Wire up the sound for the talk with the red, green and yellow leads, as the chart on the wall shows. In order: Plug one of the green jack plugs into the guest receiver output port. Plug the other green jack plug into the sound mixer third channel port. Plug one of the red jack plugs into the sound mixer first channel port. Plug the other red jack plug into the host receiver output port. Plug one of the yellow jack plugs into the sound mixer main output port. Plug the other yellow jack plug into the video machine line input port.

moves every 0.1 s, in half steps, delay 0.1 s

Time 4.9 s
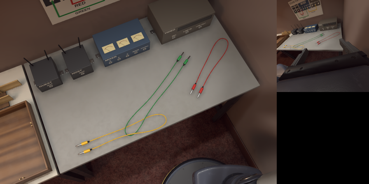C569 R654764331437530571575499567110e641681270

hold
B502503505
B508512517
B516524532
R493500504 B523535546
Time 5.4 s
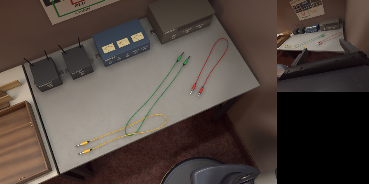C569 R648764334434530569572499569110e639681272

B528544558
B531549565
B532551568
B530549565
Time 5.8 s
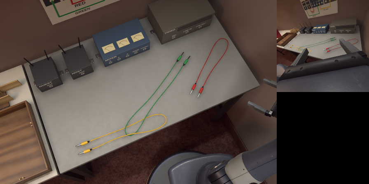C569 R609764353423531556559499581110e614681289

B528545561
B524538551
B518528538
B510515521
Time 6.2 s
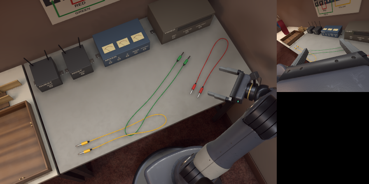C569 R571764363415531542544499590110e585681302

hold
hold
hold
hold
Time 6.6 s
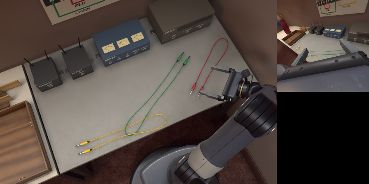C569 R567764364414530540542499591110e579681303

hold
R493514513495504498460
R488530524487510497460
R483540533478522496460
R483544536470534491460
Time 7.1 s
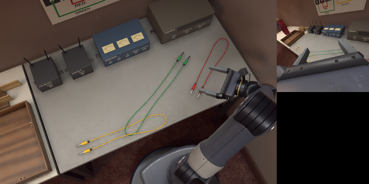C569 R566767367415533542545502589097e579681305

R481544537469540489460
R482546539469542487460
R482550543467542488460
R481552546469544489467
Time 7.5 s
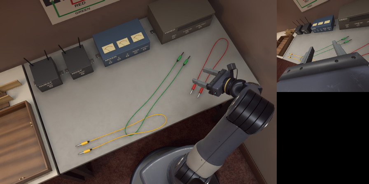C569 R562776374429547553565515574065e572679305

R478554545471546488500
R479556547473546487500
R479556547476546488500
R480558549477548487500
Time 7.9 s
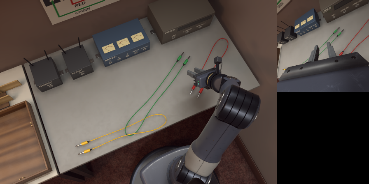C569 R557789385456567559589523540028e564679309

R480554549481548485500
R478556549484548486500
R478556549490550485500
R479554547492552484500
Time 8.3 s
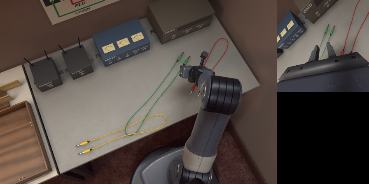C569 R552802396485580559599517502028e555683320

R481554546495552482500
R482552548502550481500
R484544544507546483500
R486540539509542486500
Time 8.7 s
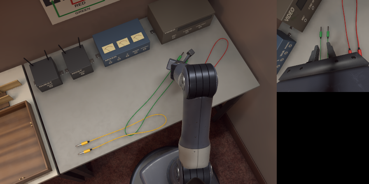C569 R548814407517581555593504465028e543693334

R489536535506528490500
R491532530503516494500
R496520518504508498500
hold
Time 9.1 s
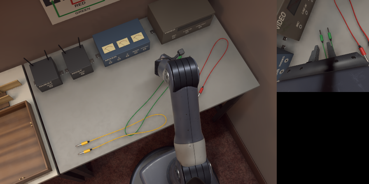C569 R545822415536577553583500444028e534704343

R501500502
hold
hold
hold
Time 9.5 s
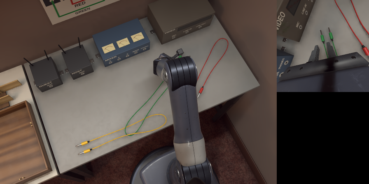C569 R545823416536577553582500443028e533705344

hold
R501498497
hold
R501496497
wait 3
R512514514
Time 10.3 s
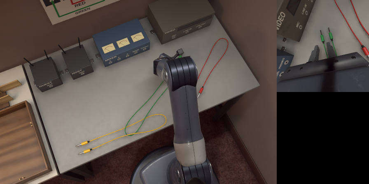C569 R545823416536577553582500443028e533705344

R522530529
R527542535500498500500
R526542534
R520538526
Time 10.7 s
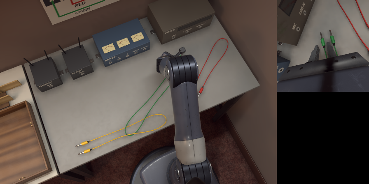C569 R550830422536577553583500444028e535711349

R511528517
R505516506
R504504503
R502500499
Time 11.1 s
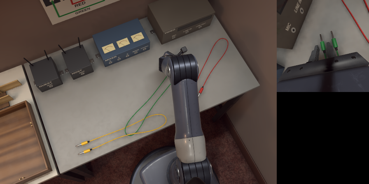C569 R552836425536577553583500444028e537717353

R501500497500502500500
hold
R501498497500500500472
hold
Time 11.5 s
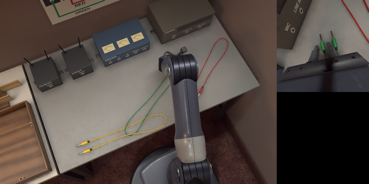C569 R552836425536577553582500443027e537718353

hold
hold
R500498500
hold
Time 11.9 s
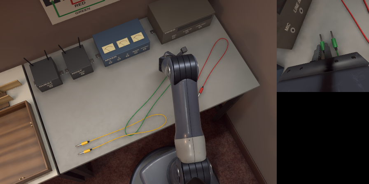C569 R552836425536577553583500444013e537718353

hold
hold
R499476498502500499500
R495452496504498500500
R481430490504496500500
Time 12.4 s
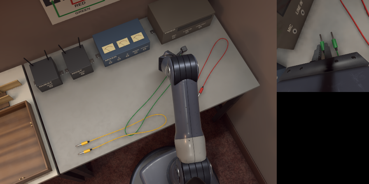C569 R552834426536576553583500444013e537717352

R464424483504494500500
R436438472501488497500
R413464462496482497500
R399480457494478497500
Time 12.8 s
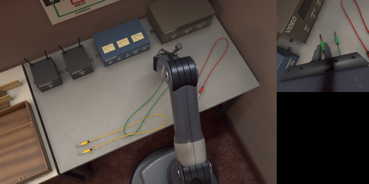C569 R544820422534575557586501448013e534705344

R398486456492478497500
R398490456492478497500
R397492457495476498500
R398494456495476498500
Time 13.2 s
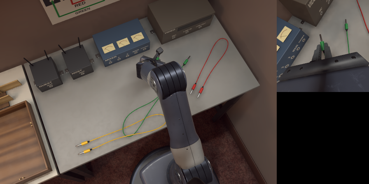C569 R518816411525577559594496465013e523700336

R398494456495476498500
R398496456496476497500
R398498456496476497500
R396498455496476497500
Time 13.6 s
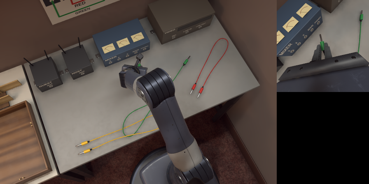C569 R496815401516578560598493483013e513699330

R397498457497478499500
R397500457498478501500
R397500454498478501500
R397500454500478500500
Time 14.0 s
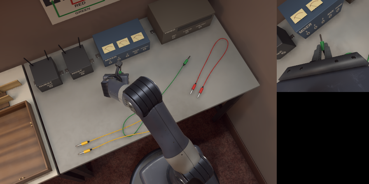C569 R473815392507579560600491500013e503699323

R399500457500478500500
R397500457499478503500
R396502455499478503500
R398502456501480502500
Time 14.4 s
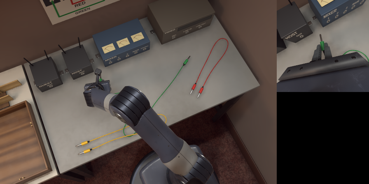C569 R453816383498579561599491514013e494702316

R398502456502482504500
R398504456500482504500
R401506457500482504500
R398508456501482506500
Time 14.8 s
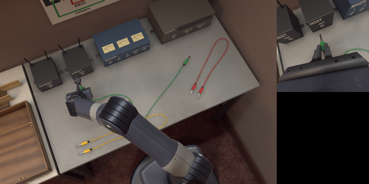C569 R427817372487579560595493530013e485707311

R398514456501484506500
R402526458500486504500
R411536467500488504500
R428542488500492504500
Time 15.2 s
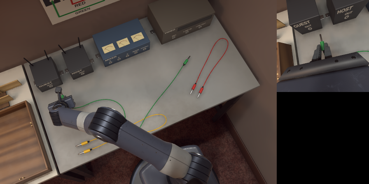C569 R405822363478578558591496540013e476717305

R446542510501496506500
R468528525501500506500
R485514528501502506500
R496502518
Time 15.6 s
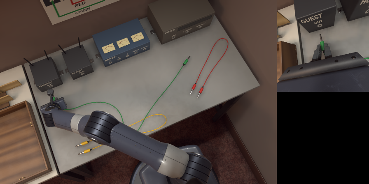C569 R394829364474577558591498542013e470730306

R499498507501502502500
hold
R502498499
hold
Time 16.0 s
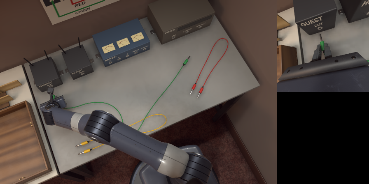C569 R393830367474577559591500541013e469732307

hold
hold
hold
hold
R504496500
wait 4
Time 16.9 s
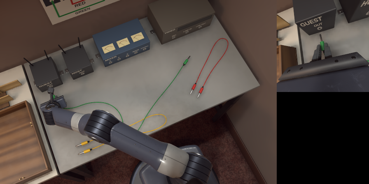C569 R394830367474577559591500541013e469731307

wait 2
R499498507
R498498517
R498500521
R498498521
R497500520500498500500
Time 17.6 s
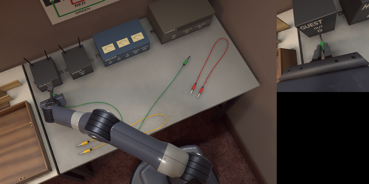C569 R393830370474577559591500541013e469733309

R496498518
R492498520
R489496526
R490498528
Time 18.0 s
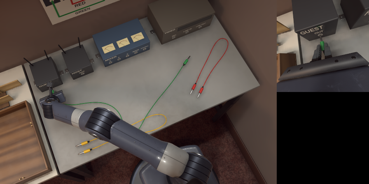C569 R392830374473577559591500542013e469736311

R487496531
R487498531
R484498535
hold
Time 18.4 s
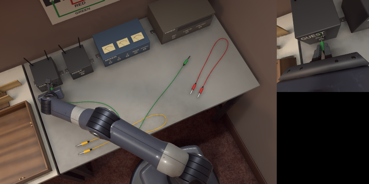C569 R390830378475578558591499541013e469740313

R493498517
hold
hold
R500498504
R503498496
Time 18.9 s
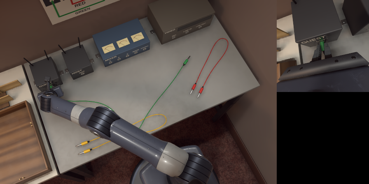C569 R389830380475578558591499541013e469742314

R503498494
hold
hold
R504498495500500500515
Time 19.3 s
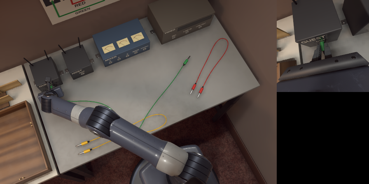C569 R389830380473577558591500542013e469741314

hold
hold
hold
R504494498
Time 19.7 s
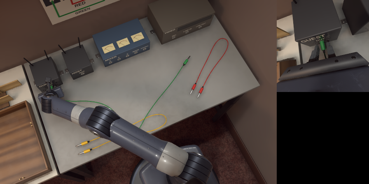C569 R389830379473577558591500542028e469740314

R508480489
R518464477499498498500
R537450467499500494500
R558446468501502493500
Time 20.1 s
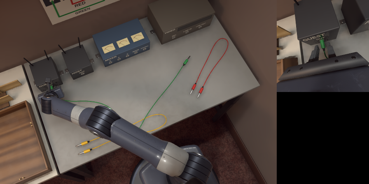C569 R391826377473577558591499542028e470735312

R582460485500506491500
R604480505500512491500
R613492518502516490500
R615494522502516490500
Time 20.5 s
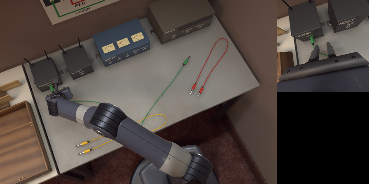C569 R407818374481578559592494538028e477719310

R614494524501516493500
R611496524502516495500
R614498524502518495500
R611498524502518495500
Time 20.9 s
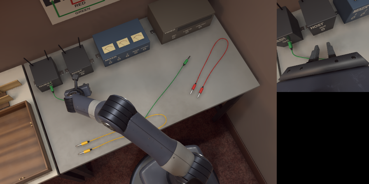C569 R431818379492578562596489527028e485710313

R610498526501518497500
R608500525501518497500
R609500525501518497500
R612500525502520499500
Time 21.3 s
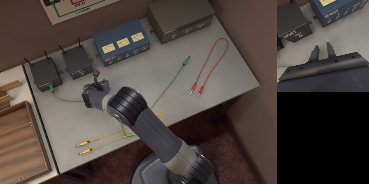C569 R455818385502578563598486514028e493704318

R610500526502520499500
R608500525502520499500
R608500525503522501500
R608500525504522503500
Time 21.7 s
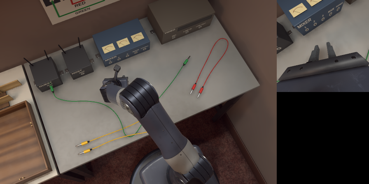C569 R479818390511577562599486500028e502701323

R610502526504522503500
R608502525504524503500
R608502525504524503500
R609502527505524504500
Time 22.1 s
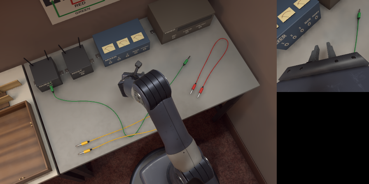C569 R502819396520576561598488482028e512699329

R610504526506524503500
R608506525506524503500
R606508526507526505500
R606508526507526505500
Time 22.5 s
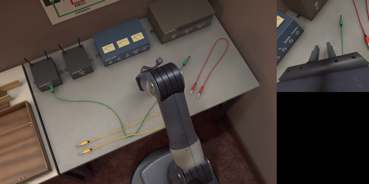C569 R526820403529575560593492465028e523700336

R601508526507524505500
R593510524507520505500
R574512518506516503500
R557512515504514503500
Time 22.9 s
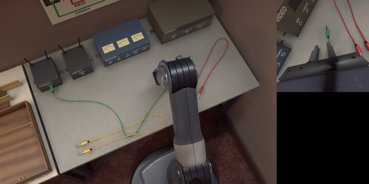C569 R547822409536574557586498449028e534702342

R531506509
R510502502
hold
hold
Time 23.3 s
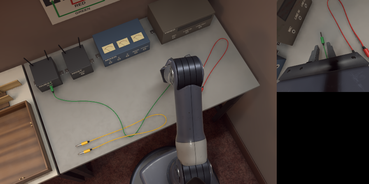C569 R555824411538573556583500444028e538705344

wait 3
R499498498
hold
R500500500
R500500500
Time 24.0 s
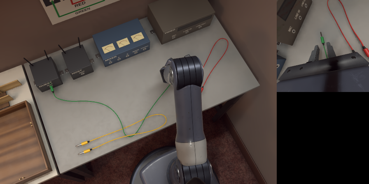C569 R555824411538573556583500444028e538705344

hold
R503500501
R509512513502500499500
R517526525
R520538530
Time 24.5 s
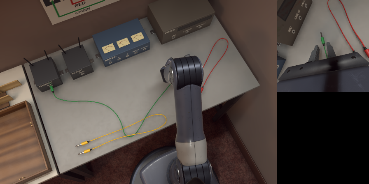C569 R555826412539573557583500444028e538706346

R520540530
R515534524
R509524513500500500500
R505514506
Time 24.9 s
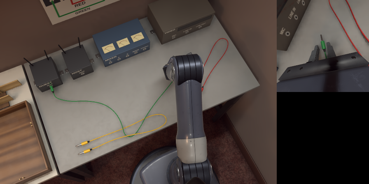C569 R559834419539573557583500443028e540714352

R503506501
hold
hold
R502500499500500500472
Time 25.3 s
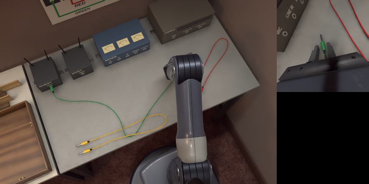C569 R560836420539573557583500444027e541716353

hold
hold
R501500497
hold
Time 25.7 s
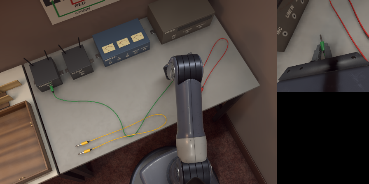C569 R560836420539573557583500444013e541716353

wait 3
R499478498502500499500
R495452498504496500500
R484428495506488499500
R469416491507478496500
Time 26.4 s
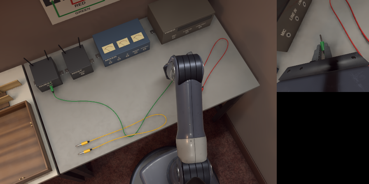C569 R559831420538572558583501445012e541713351

R438430485504468495500
R408450478502460495500
R392474475497456495500
R387488473496454493500
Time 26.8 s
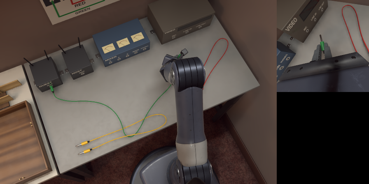C569 R546817416526569568594499465012e537701341

R389498472496454493500
R386504471495454494500
R387510473495454494500
R390518474495454494500
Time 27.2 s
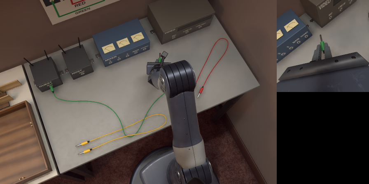C569 R521816410506570571600493499012e529698336

R392534475495454494500
R400546482495458494500
R422548502497468495500
R442544519500478496500
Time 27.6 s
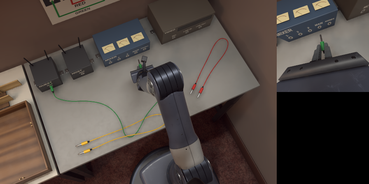C569 R499823405487573567594488531012e520702337

R466528526502488499500
R482512527504496503500
R496502518
R499500507
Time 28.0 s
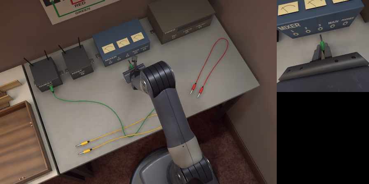C569 R490829410481573566590486541012e516710341

hold
hold
hold
R499498512
R499498525
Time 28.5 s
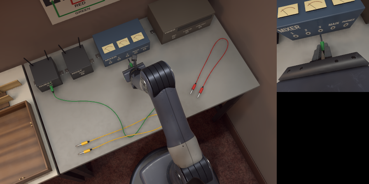C569 R489830411481572566590486541012e516710342

R498500526
R494498519
R492498520
R490498523
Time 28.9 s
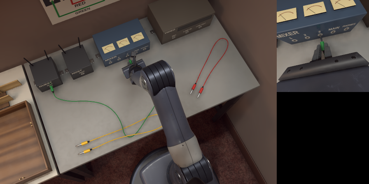C569 R488830416481573566590486541012e516712343

R488496529
R489498531502502499500
R489498531
R487496531503500501500
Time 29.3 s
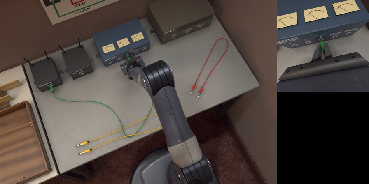C569 R486830420482573565590486541013e515714344

R491496522
hold
hold
R499496507
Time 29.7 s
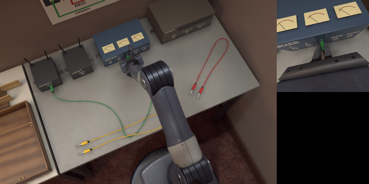C569 R485830422482574565590486541012e515715345

R504496498
R503496496
hold
hold
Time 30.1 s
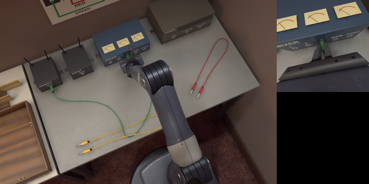C569 R485830422481573566590486541012e515715345

R503494496502500499516
hold
hold
R502500499
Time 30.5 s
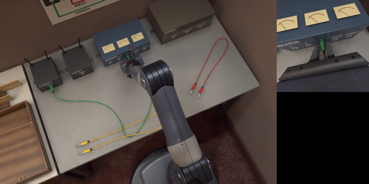C569 R485829422482573566590486541028e515715345

R505492493
R512474480498500501500
R521458467495492496500
R531452459491476487500
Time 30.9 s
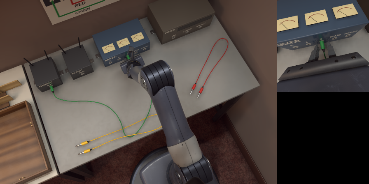C569 R486827420482573566590486541028e516712343

R544458459485462481500
R558470463482454478500
R566484471482450478500
R569492476483448480500
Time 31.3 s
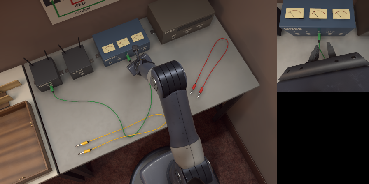C569 R495819412477581553575480563028e525701338

R572494478484448481500
R573496480483448484500
R574498482485446488500
R575500484486446489500
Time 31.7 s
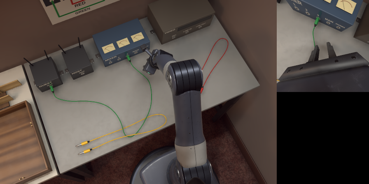C569 R510817407472590532541481589028e537698338

R571500486485446492500
R570500484486446494500
R572502483486444498500
R570502484487444500500
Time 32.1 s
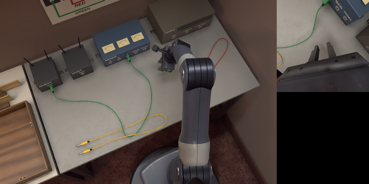C569 R527817404469594510500490599028e547700342

R571504486486444503500
R570504484485444506500
R570504482486446507500
R569506480485446510500
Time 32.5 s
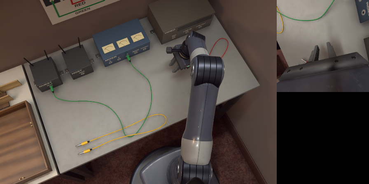C569 R542818401467593486459500591028e556707347

R569508480482448514500
R569508480481448516500
R565510478482452518500
R560512476482456518500
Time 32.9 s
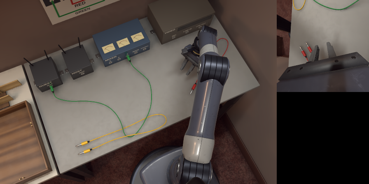C569 R557820397469587461426503567028e564719353

R553514477486468516500
R546514476489484513500
R536512479490494507500
R517506489
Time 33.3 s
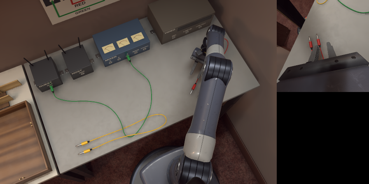C569 R569823393469578445412499548028e570730357

R503502496
hold
hold
hold
R496514484502500499500
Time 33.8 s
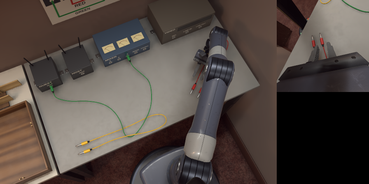C569 R572824392469576443412500547028e572733357

R493528470504500498500
R492536466504500498500
R492536471504500498500
R493534477
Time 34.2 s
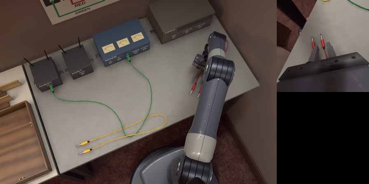C569 R571828388470577444412500547028e571730357

R494526485498500501500
R495516491
R497506495
hold
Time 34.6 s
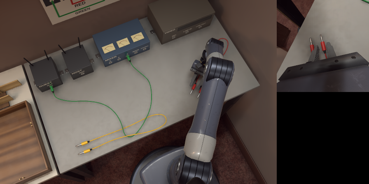C569 R569835383470577444412500547028e571732357

hold
R502498499500500500471
hold
hold
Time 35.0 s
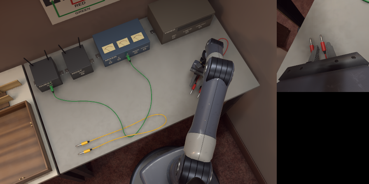C569 R569835383470577444412500547027e571732357

hold
hold
hold
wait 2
R497478499502500499500
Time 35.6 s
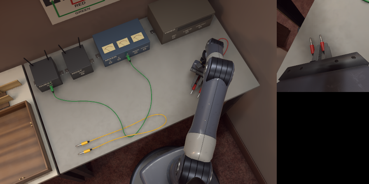C569 R569835383470577444412500547012e571732357

R493454499504506495500
R487436500511522490500
R478432500518538486500
R455438505519548484500
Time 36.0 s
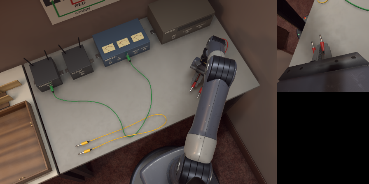C569 R567825384468582452418501557012e570723354

R431454506517552485500
R416470507513552486500
R410480508512554489500
R406488510512556492500
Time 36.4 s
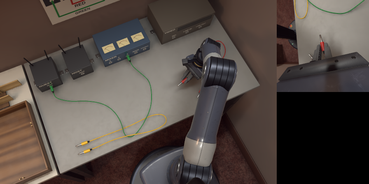C569 R554817385464589473442501581012e563704344

R405490508512556492500
R404494509511556494500
R404496509511556499500
R402498510510556502500
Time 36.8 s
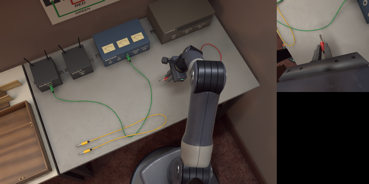C569 R531816387464593499485496599012e552696337

R399498509510556502500
R399500509509556504500
R399502509511556508500
R400506511512554510500
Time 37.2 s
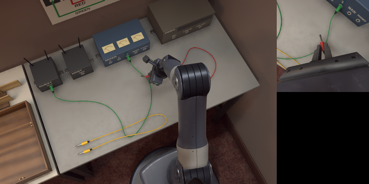C569 R509816389466592520527489596013e539692332

R400508511511554512500
R402514510510552515500
R402520510511554517500
R409532511511552517500
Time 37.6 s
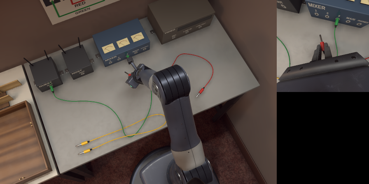C569 R487819392470586540564487576012e524694331

R417540514511550517500
R436540524511544517500
R456532532512534514500
R472522533510520511500
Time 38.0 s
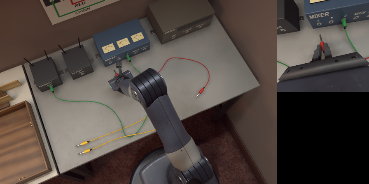C569 R471827396477579556588492547012e508704332

R482510527505508506500
R493502517
R499500507
hold
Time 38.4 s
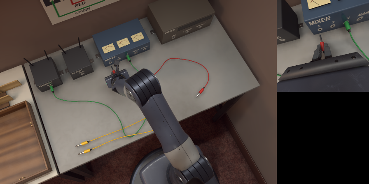C569 R467830401478577560591493541012e504710334

hold
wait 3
R504498498
hold
hold
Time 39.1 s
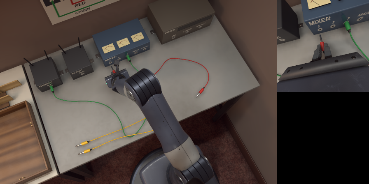C569 R467830401478577560591493542012e504710335

hold
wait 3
R498498514500502500500
R496498527500504500500
R495500525
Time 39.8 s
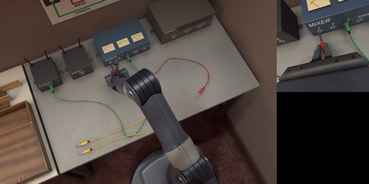C569 R467830402478577561591493541012e504711335

R494498519
R493498522
R492498524
R490498525
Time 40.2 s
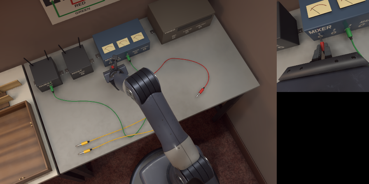C569 R465830408479577561591493540013e504713337

R489496531
R487496531
R486496534503502501500
R487496531
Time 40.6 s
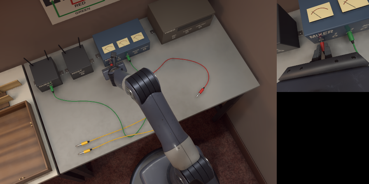C569 R464830411479578560591493540013e503715338

R491498522
hold
hold
R500496504
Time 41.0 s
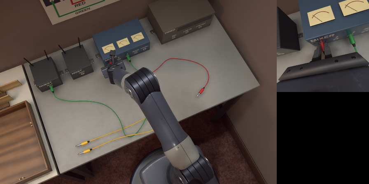C569 R463830413480577560592493540013e503716339

R502496499
hold
R502496499
hold
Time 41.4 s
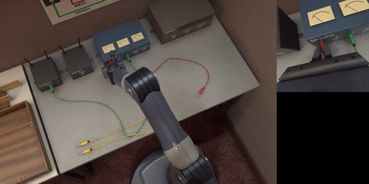C569 R463830413479577560592493540013e503716339

hold
R502496499500500500515
hold
R502496499
hold
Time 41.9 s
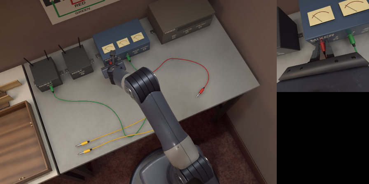C569 R463830413479577560591493540026e503716339

R505490493
R512474480
R524458467499490498500
R539448457499472494500
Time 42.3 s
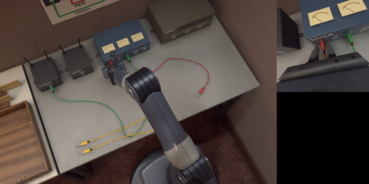C569 R464827411480577560591493540028e504713337

R556456460498460492500
R569474469497456490500
R578488476497456490500
R592492477497450490500
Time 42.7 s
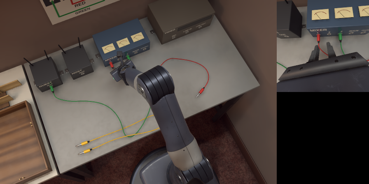C569 R475819404469579553577489562028e515701334

R603494481498446492500
R610496482497446495500
R610498482497446495500
R606500483500446496500
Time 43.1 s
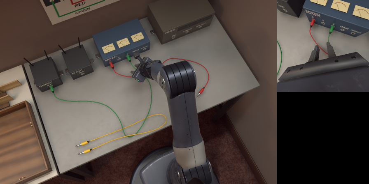C569 R496817400457582537547485587028e533697336

R607500485500444496500
R605502486500444496500
R608502487501442497500
R604502487501442497500
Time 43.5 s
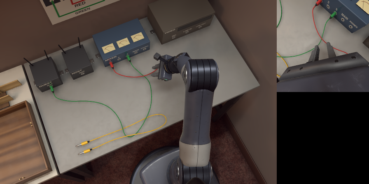C569 R519817396448584517507484598028e550698340

R602502488500442496500
R595502487500444496500
R596504486497444495500
R594506485495444496500
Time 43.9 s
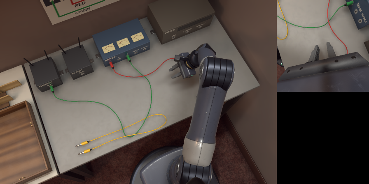C569 R542818393447585494464484592028e562704343

R590506487493444495500
R590508487488444495500
R591510484484446495500
R583512482482452496500
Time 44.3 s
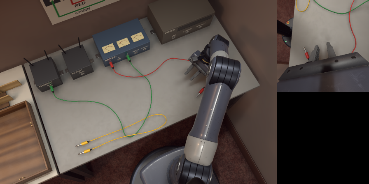C569 R560819391456585473433489573028e570713348

R570512484482460496500
R557516484487476497500
R545516486491490500500
R528510490496498500500
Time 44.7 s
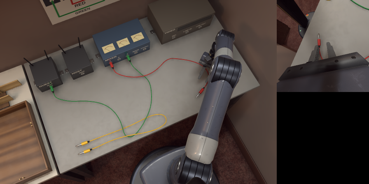C569 R579822387471581449412499548028e575724353

R509504495499500498500
R499500498
hold
hold
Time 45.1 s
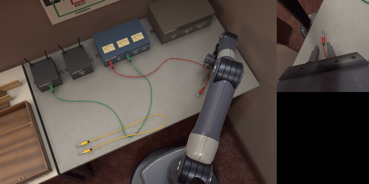C569 R582823386472580446412500547028e577726353

hold
hold
R497498499
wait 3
R493516486502510499500
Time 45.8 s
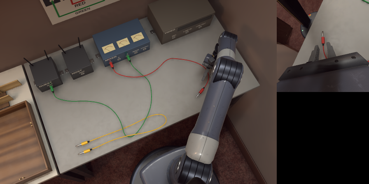C569 R582823386472580447412500547028e577726353

R486532473503522501500
R486536469504526500500
R486536473504524498500
R486534478500516500500
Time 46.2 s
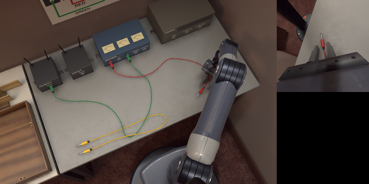C569 R580829382465581452418499558028e579725352

R492528484496506502500
R495518491
R498508496
hold
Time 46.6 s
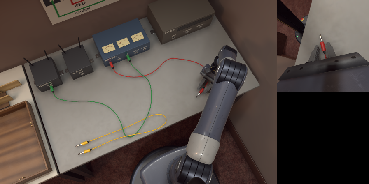C569 R578835378462580453423500563028e580727352

hold
R499498498500500500472
hold
hold
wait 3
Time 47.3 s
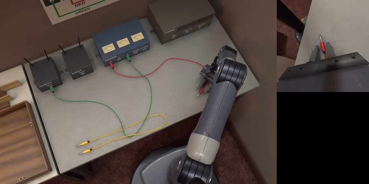C569 R578835378462580453423500563021e580727352

hold
hold
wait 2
R497478499502500499500
R495454498506506499500
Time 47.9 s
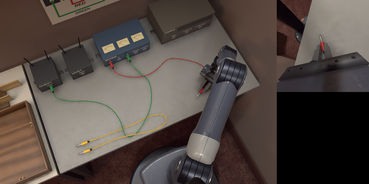C569 R578835378462580453423500563012e580727352

R486436498512522498500
R470430499515536499500
R439440500514544502500
R411458498513548503500
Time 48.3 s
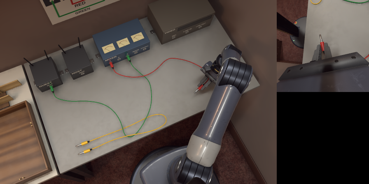C569 R573822378455584469436494577012e578713345

R396474500508546503500
R392482500504546503500
R392490500502544504500
R394492499501542502500
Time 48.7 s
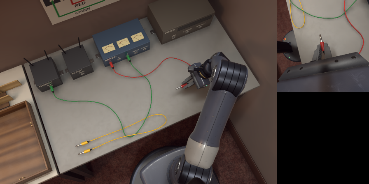C569 R550817378447584491467489594012e569700338

R395494498498540501500
R395496498498538501500
R396496500500534500500
R394496500500534500500
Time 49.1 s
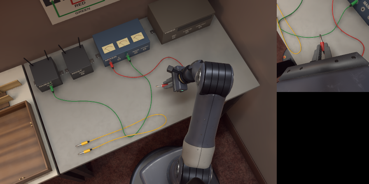C569 R527816378446584506495490599012e557694334

R394498499499534498500
R396500500501530497500
R396500500502530499500
R396500500503530501500
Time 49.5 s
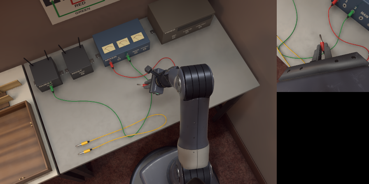C569 R504816378451585518519490598012e541691331

R396500500503530501500
R396500500503532501500
R396500500502532504500
R398502499502532504500
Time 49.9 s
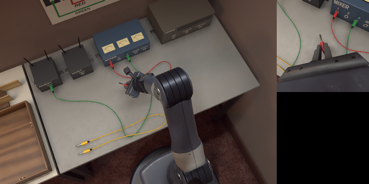C569 R481816378457585531542489590012e525691327

R396504500503534505500
R398506499503536505500
R400510498502536508500
R399516500500538509500
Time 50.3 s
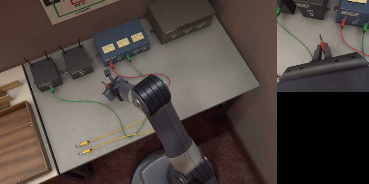C569 R459818377463583542565490576012e509695323

R405526504498542510500
R413538507498542510500
R432540517498538510500
R454534528500532509500
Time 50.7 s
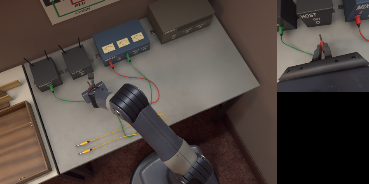C569 R439825379472581551585496553012e493706320

R473522530501520506500
R487510527502508504500
R495500516502502504500
R499498507
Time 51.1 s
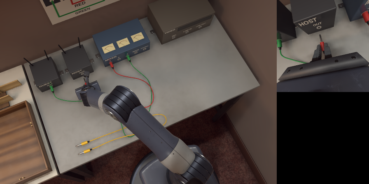C569 R433830385476580555591499541012e487715322

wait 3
R502498499
hold
R504498500
hold
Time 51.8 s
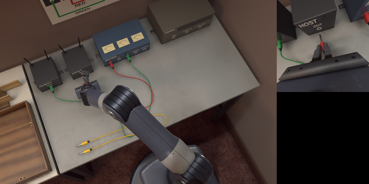C569 R432830385475580555591500541012e487716322

hold
hold
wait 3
R497498515
R492498529
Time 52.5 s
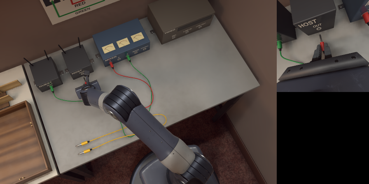C569 R433830386475580555591500541012e487715323

R492498529500502500500
R492496520
R492498520
R490498525
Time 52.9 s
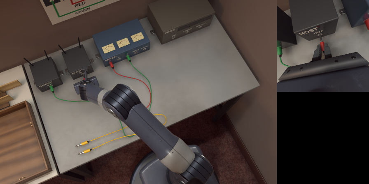C569 R431830391476580555592500540012e487718325

R489500531
R489496531
R484496540
R484500535
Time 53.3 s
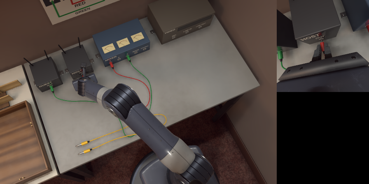C569 R429830395477581554592499540013e486721327

R488498529
hold
hold
R500498504
R504498498
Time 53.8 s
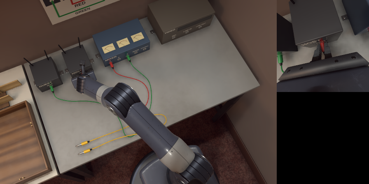C569 R427830398476581554592500540012e486723328

R504498495
hold
hold
R503498496500500500516
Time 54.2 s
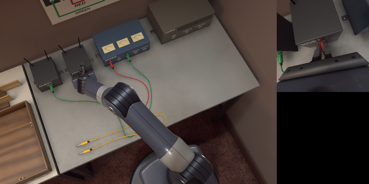C569 R427830398476580555591500541012e486722328

hold
R504496498
hold
R504496498
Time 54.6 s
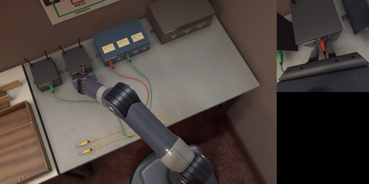C569 R428830398476580555591500541028e486722328

R507484487
R513468473499496498500
R517454455500486496500
R521450440502474495500
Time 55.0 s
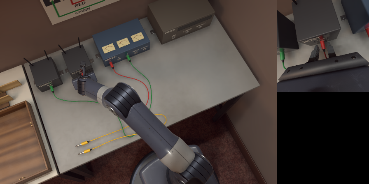C569 R429827395475580555591499542028e487718326

R521458424503462494500
R523472414504452491500
R519484407503448492500
R517492410502450495500
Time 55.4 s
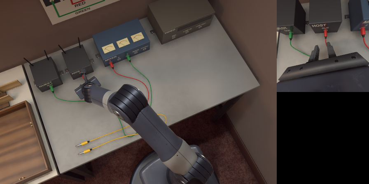C569 R432819382467580550579494560028e493704319

R513496433500464496500
R508500460501480497500
R505502475499488498500
R505502479500488500500
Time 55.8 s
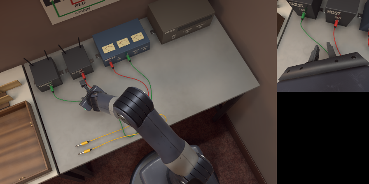C569 R435817365457581540556490582028e497698314

R505500479500488500500
R505498479500490500500
R506498477500490500500
R506498477500488500500
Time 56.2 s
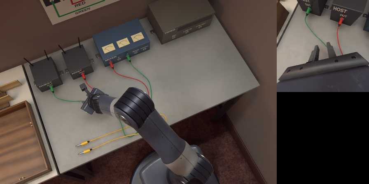C569 R436817361454581536549490587028e497697314

R505500475499486498500
R510502450496472497500
R512500419495456498500
R514502405495450498500
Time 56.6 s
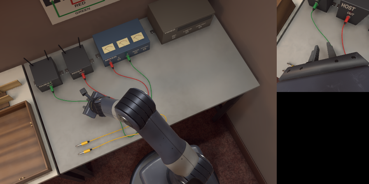C569 R437817353450582529537490592028e499696312

R513506403495448498500
R511508404493446499500
R511510404491446500500
R509512412491452500500
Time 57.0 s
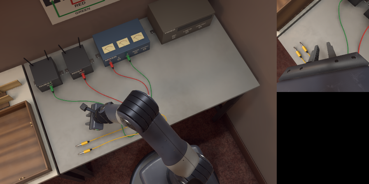C569 R439818336445583509504492600028e500693310

R506514425491458500500
R504516437493468499500
R503514453495478498500
R502510470
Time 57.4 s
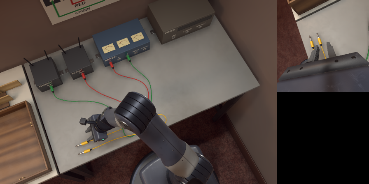C569 R441821317447583484469498595028e498695309

R503504487
hold
R502498499
hold
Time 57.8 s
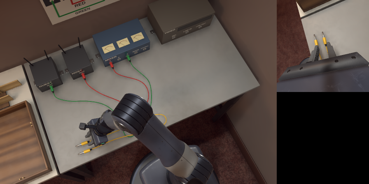C569 R441823312448583480464500593028e496695308

hold
R503498501500498500500
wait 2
R487516500501500502500
R473532500502500504500
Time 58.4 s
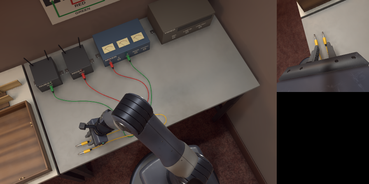C569 R441823312449583479463500593028e496695309

R474542498
R482544496
R488540495500500500500
R494530497499500498500
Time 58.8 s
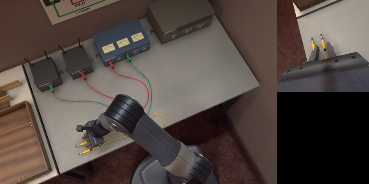C569 R435832312447583480463499593028e489703311

R497516499
R500506500
hold
R500500500500500500472
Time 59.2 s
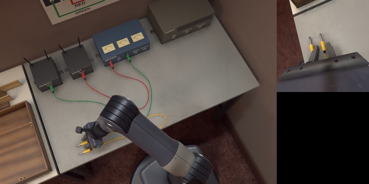C569 R434836312448583479463500593028e486707311

hold
hold
hold
hold
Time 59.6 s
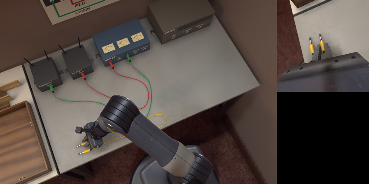C569 R434836311448583479463500593013e486707311

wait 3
R503478501502500504500
R505454506503504505500
R514430518503510505500
R525420530502518504500
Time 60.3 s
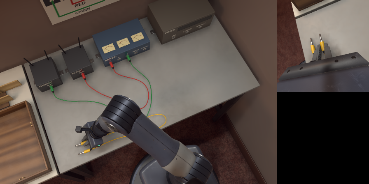C569 R434833312447582480463499593013e489703310

R544436554500530500500
R558460578498538496500
R566476589495542496500
R570484592495544496500
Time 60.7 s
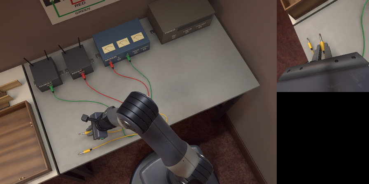C569 R443818323443582492484498599013e501692310

R570492592497544495500
R571494594497544495500
R570496592495544496500
R570498592496544497500
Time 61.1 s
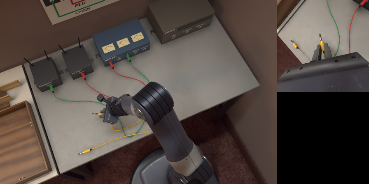C569 R458816344446584508517502598013e511689315

R571500594499544498500
R571500594499542498500
R567502591500542500500
R570504592500542500500
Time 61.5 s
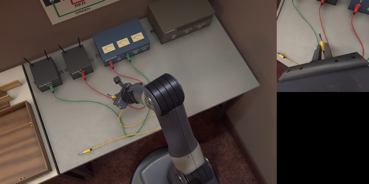C569 R471816362451585521545504589013e519690322

R570504592501540502500
R571506594501540502500
R570510592501538502500
R566516589501538502500
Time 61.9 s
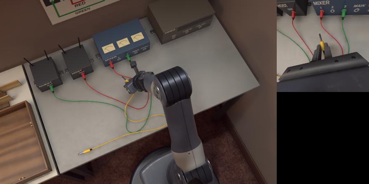C569 R486817383459585534570505572013e526693329

R563530587501536502500
R556540582501532502500
R536544574501524502500
R515540564504516503500
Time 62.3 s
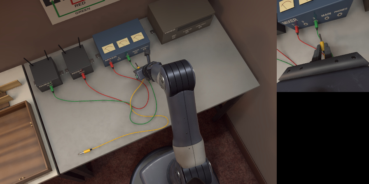C569 R501824404469584544588507548013e530701339

R498526548505508502500
R490510532
R490502516503500501500
R495498507
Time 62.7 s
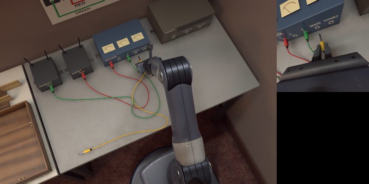C569 R502830415472583548591507541013e530709346

hold
hold
hold
hold
R495496507497500499500
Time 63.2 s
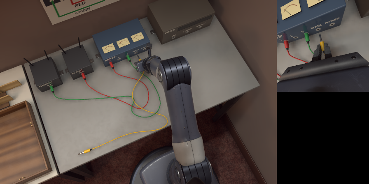C569 R501830417472582549591507541013e529710346

R487496518
R488498520497500499500
R492498520
R494496519
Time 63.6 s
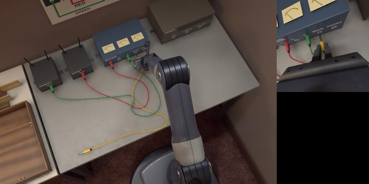C569 R499830420472584547591507541013e528711347

R490496523
R487496527
R486498530
R485496532
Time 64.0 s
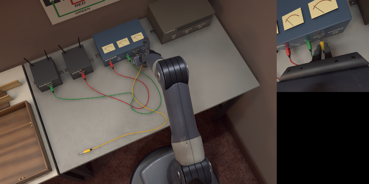C569 R498830423473584546591507541013e527713348

R483496533
R486494530
hold
hold
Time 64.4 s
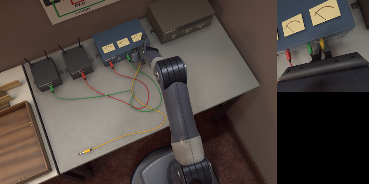C569 R496830427474585545591507540013e527716350

R497494506
R501494497
R502494495
hold
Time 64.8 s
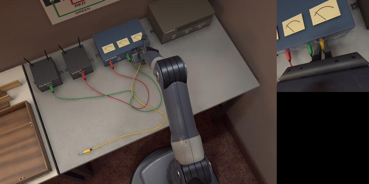C569 R496830427473584546591507541013e527715350

hold
R501498497
hold
R501498497500500500500
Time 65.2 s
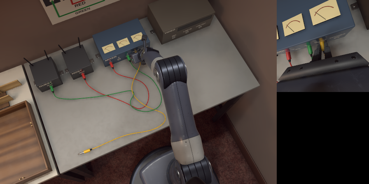C569 R496831427473584547591507541013e527715350

hold
R502498499
hold
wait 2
R501498497500500500515
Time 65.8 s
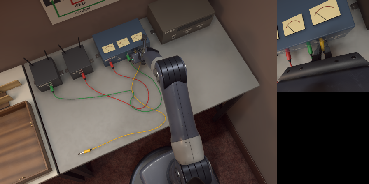C569 R496830427473584547591507541013e527715350

hold
hold
hold
hold
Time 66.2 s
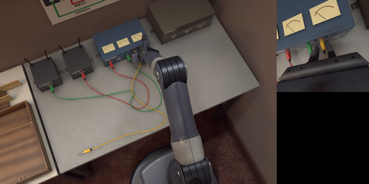C569 R496830427473584547591507541028e527715349

R504488491
R509470478
R510454459500496500500
R510446441497492499500
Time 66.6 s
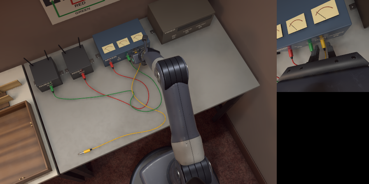C569 R497826424473584547591507541028e527712348

R498454422495484498500
R480472409494474497500
R466484398492468497500
R459492395493466499500
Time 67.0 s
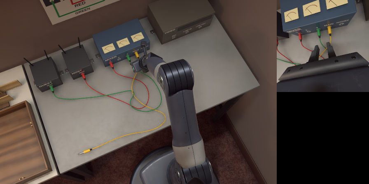C569 R495818406468586539584507554028e529700338

R456496397494464501500
R455498400494462501500
R456498401495464503500
R456500401497464504500
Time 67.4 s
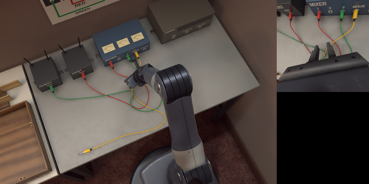C569 R486818384459588526567510574028e526694331

R452500399497462504500
R453500400498462505500
R453500400499462507500
R455502400501460506500
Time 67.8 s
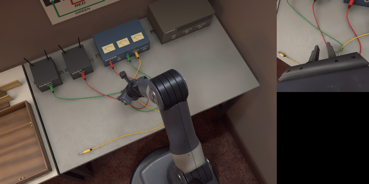C569 R475818363451586512544512589028e522691325

R454502402502460508500
R454504402503460510500
R454504402503462510500
R453506400505460509500
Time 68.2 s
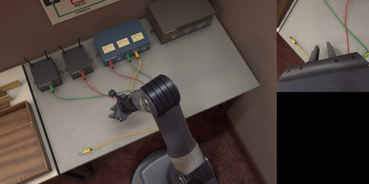C569 R465818341444583499515512598028e516690321

R453506400507458510500
R454508402508458512500
R455510408508462512500
R455514413508464512500
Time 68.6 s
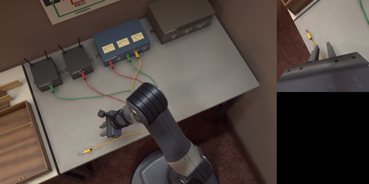C569 R456820323441580487488507599028e506692315

R464514426507468510500
R472514445504476507500
R483508468499488503500
R493504486
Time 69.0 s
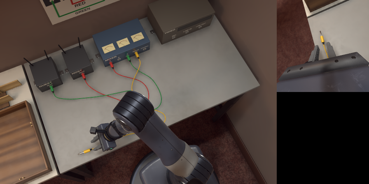C569 R447823306440576477464500593028e497696310

R500500496500498500500
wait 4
R503498501
hold
R503500501
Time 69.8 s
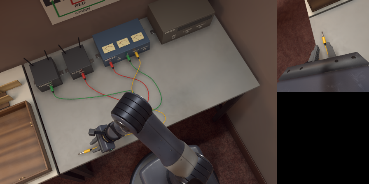C569 R446824305440577476463500593028e496697310

hold
hold
R500500500
R487514497501500502500
R476528492501502502500
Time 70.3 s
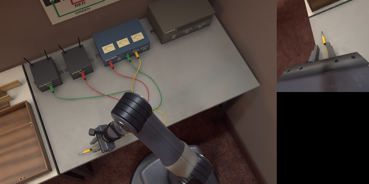C569 R446824305440577476463500593028e495697310

R470536491
R470538491
R478534493
R488526495
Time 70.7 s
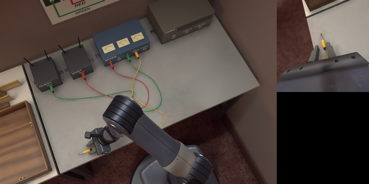C569 R440831303440576477464500593028e488704310

R494514497500500500500
R499504498
hold
R503500501500500500472
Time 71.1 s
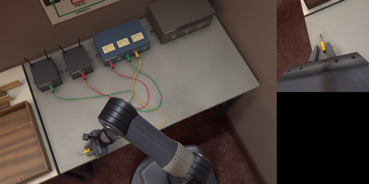C569 R438835302440576477464500593028e485708310

hold
hold
hold
hold
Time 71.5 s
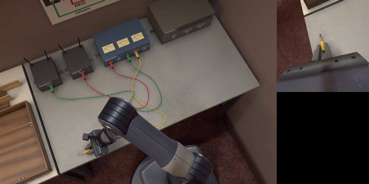C569 R438836303440576477464500593013e485708310

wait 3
R503476501502500504500
R507452505503502505500
R517430516503506505500
R530426527500512504500
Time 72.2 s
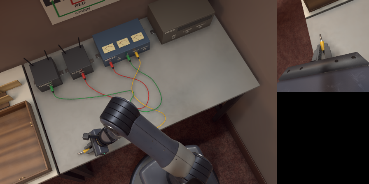C569 R438831303438576478464498593012e488704309

R552442548496520500500
R569464568491528496500
R578480577490532494500
R579488579492534493500
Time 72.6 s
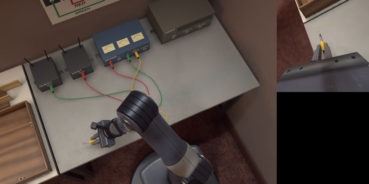C569 R449818313435575485478501598013e502693311

R582490579492536493500
R582492581492536493500
R582494579493536495500
R582496579494536497500
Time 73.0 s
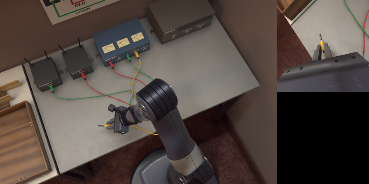C569 R466816331437577496505508600013e515689318

R582498581494536497500
R582498581494534497500
R580498580496534497500
R582498579496534497500
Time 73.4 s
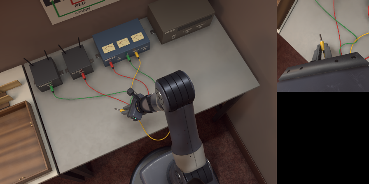C569 R483816348439579508530513594013e528688324

R581498578497532499500
R582500581499530498500
R582500581499528498500
R582500581501528497500
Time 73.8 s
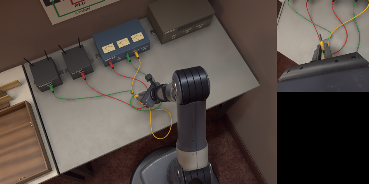C569 R501815366443580521552515584013e539689328

R582500579502526499500
R580500580504526498500
R579500579504524498500
R581502578504522498500
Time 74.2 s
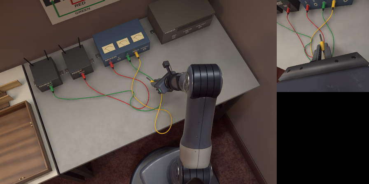C569 R518816384449580532568514572013e549691332

R581502578504520498500
R579502579504520495500
R579502579504518495500
R582502579505518497500
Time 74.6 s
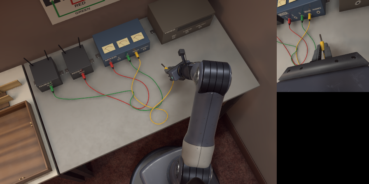C569 R536816401456580541578512561013e557696337

R581504578507518496500
R581506578507518496500
R580508580506516495500
R578512577506514495500
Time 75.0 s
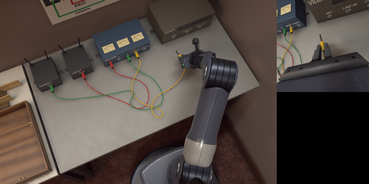C569 R553818419464579550586508550013e564703342

R574526574506514495500
R565538570505514497500
R543544566505508497500
R520540560505504497500
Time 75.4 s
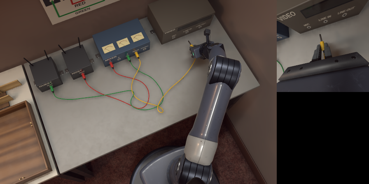C569 R569823435472578555591503541013e571715349

R500526547505500497500
R488512533505498497500
R489502517
R494500505
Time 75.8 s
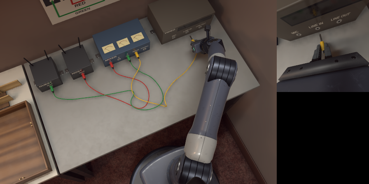C569 R571829446474577558591501541013e571725355

hold
hold
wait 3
R498498496
hold
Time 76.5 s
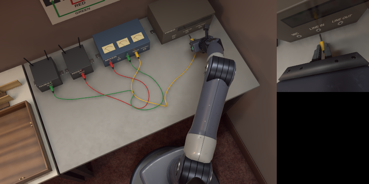C569 R570830447474577559591500541013e571726355

hold
R499498498
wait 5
R494496510
R489496522499500498500
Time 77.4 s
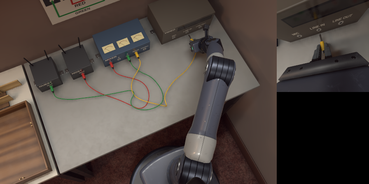C569 R570830447474577559591500541013e570726355

R489498522
R490498519
R490498519
R490498523
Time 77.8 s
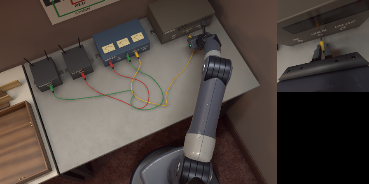C569 R567830452474577558591500541013e569728357

R487498527
R486498530
R485498528503500501500
R484498531
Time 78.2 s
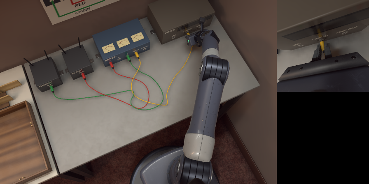C569 R566830457474578557591500541013e567732358

R489496522
hold
hold
R497496504
R500496496
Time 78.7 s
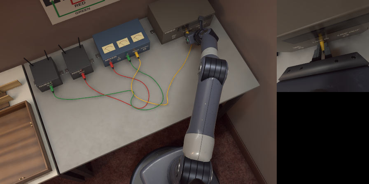C569 R565830458474578557591500541013e566734359

R501496493
hold
hold
R501496497500500500500
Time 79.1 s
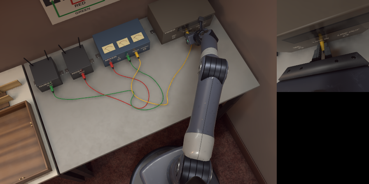C569 R565830458475577558591499541013e567733359

hold
hold
hold
R500496496500500500515
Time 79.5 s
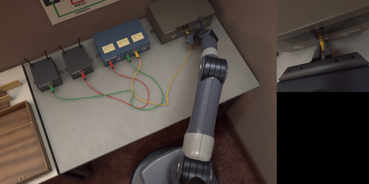C569 R565830458475577558591499541013e567733359

hold
R501498497
hold
R501498497
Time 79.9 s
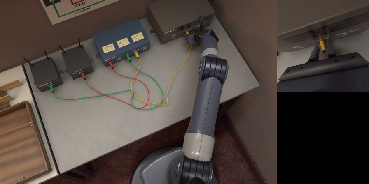C569 R565830458475578558591499541028e567733359

R504484487
R510466475501500502540
R517444460501500502540
R523432448500500500540
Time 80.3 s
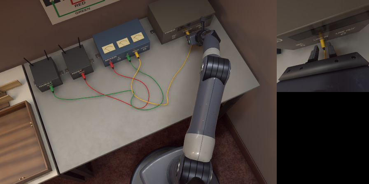C569 R567825454474577558591500541035e567729357

R527426439500500500540
R529428433500500500540
R528440436500500500540
R521456449500498500540
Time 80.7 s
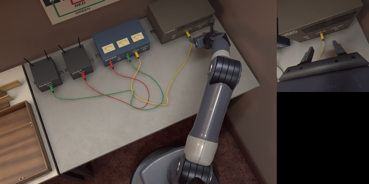C569 R573810441474577559591499540071e570711347

R515474468500498500534
R505490488
hold
hold
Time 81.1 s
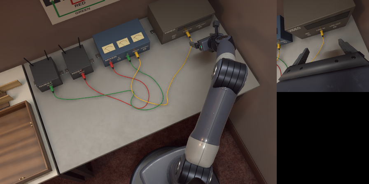C569 R575806436474577559591500541107e571705342

hold
hold
hold
R500498500
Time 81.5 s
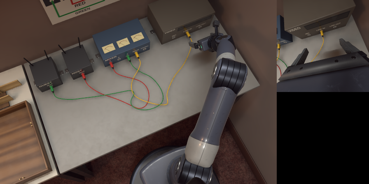C569 R575806436474577559591500541110e571705342

hold
hold
hold
hold
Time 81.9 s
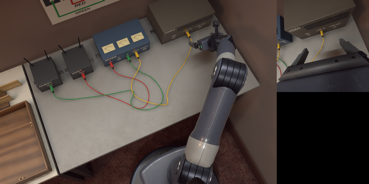C569 R575806436474577558591500541110e571705342

hold
R499498498
done
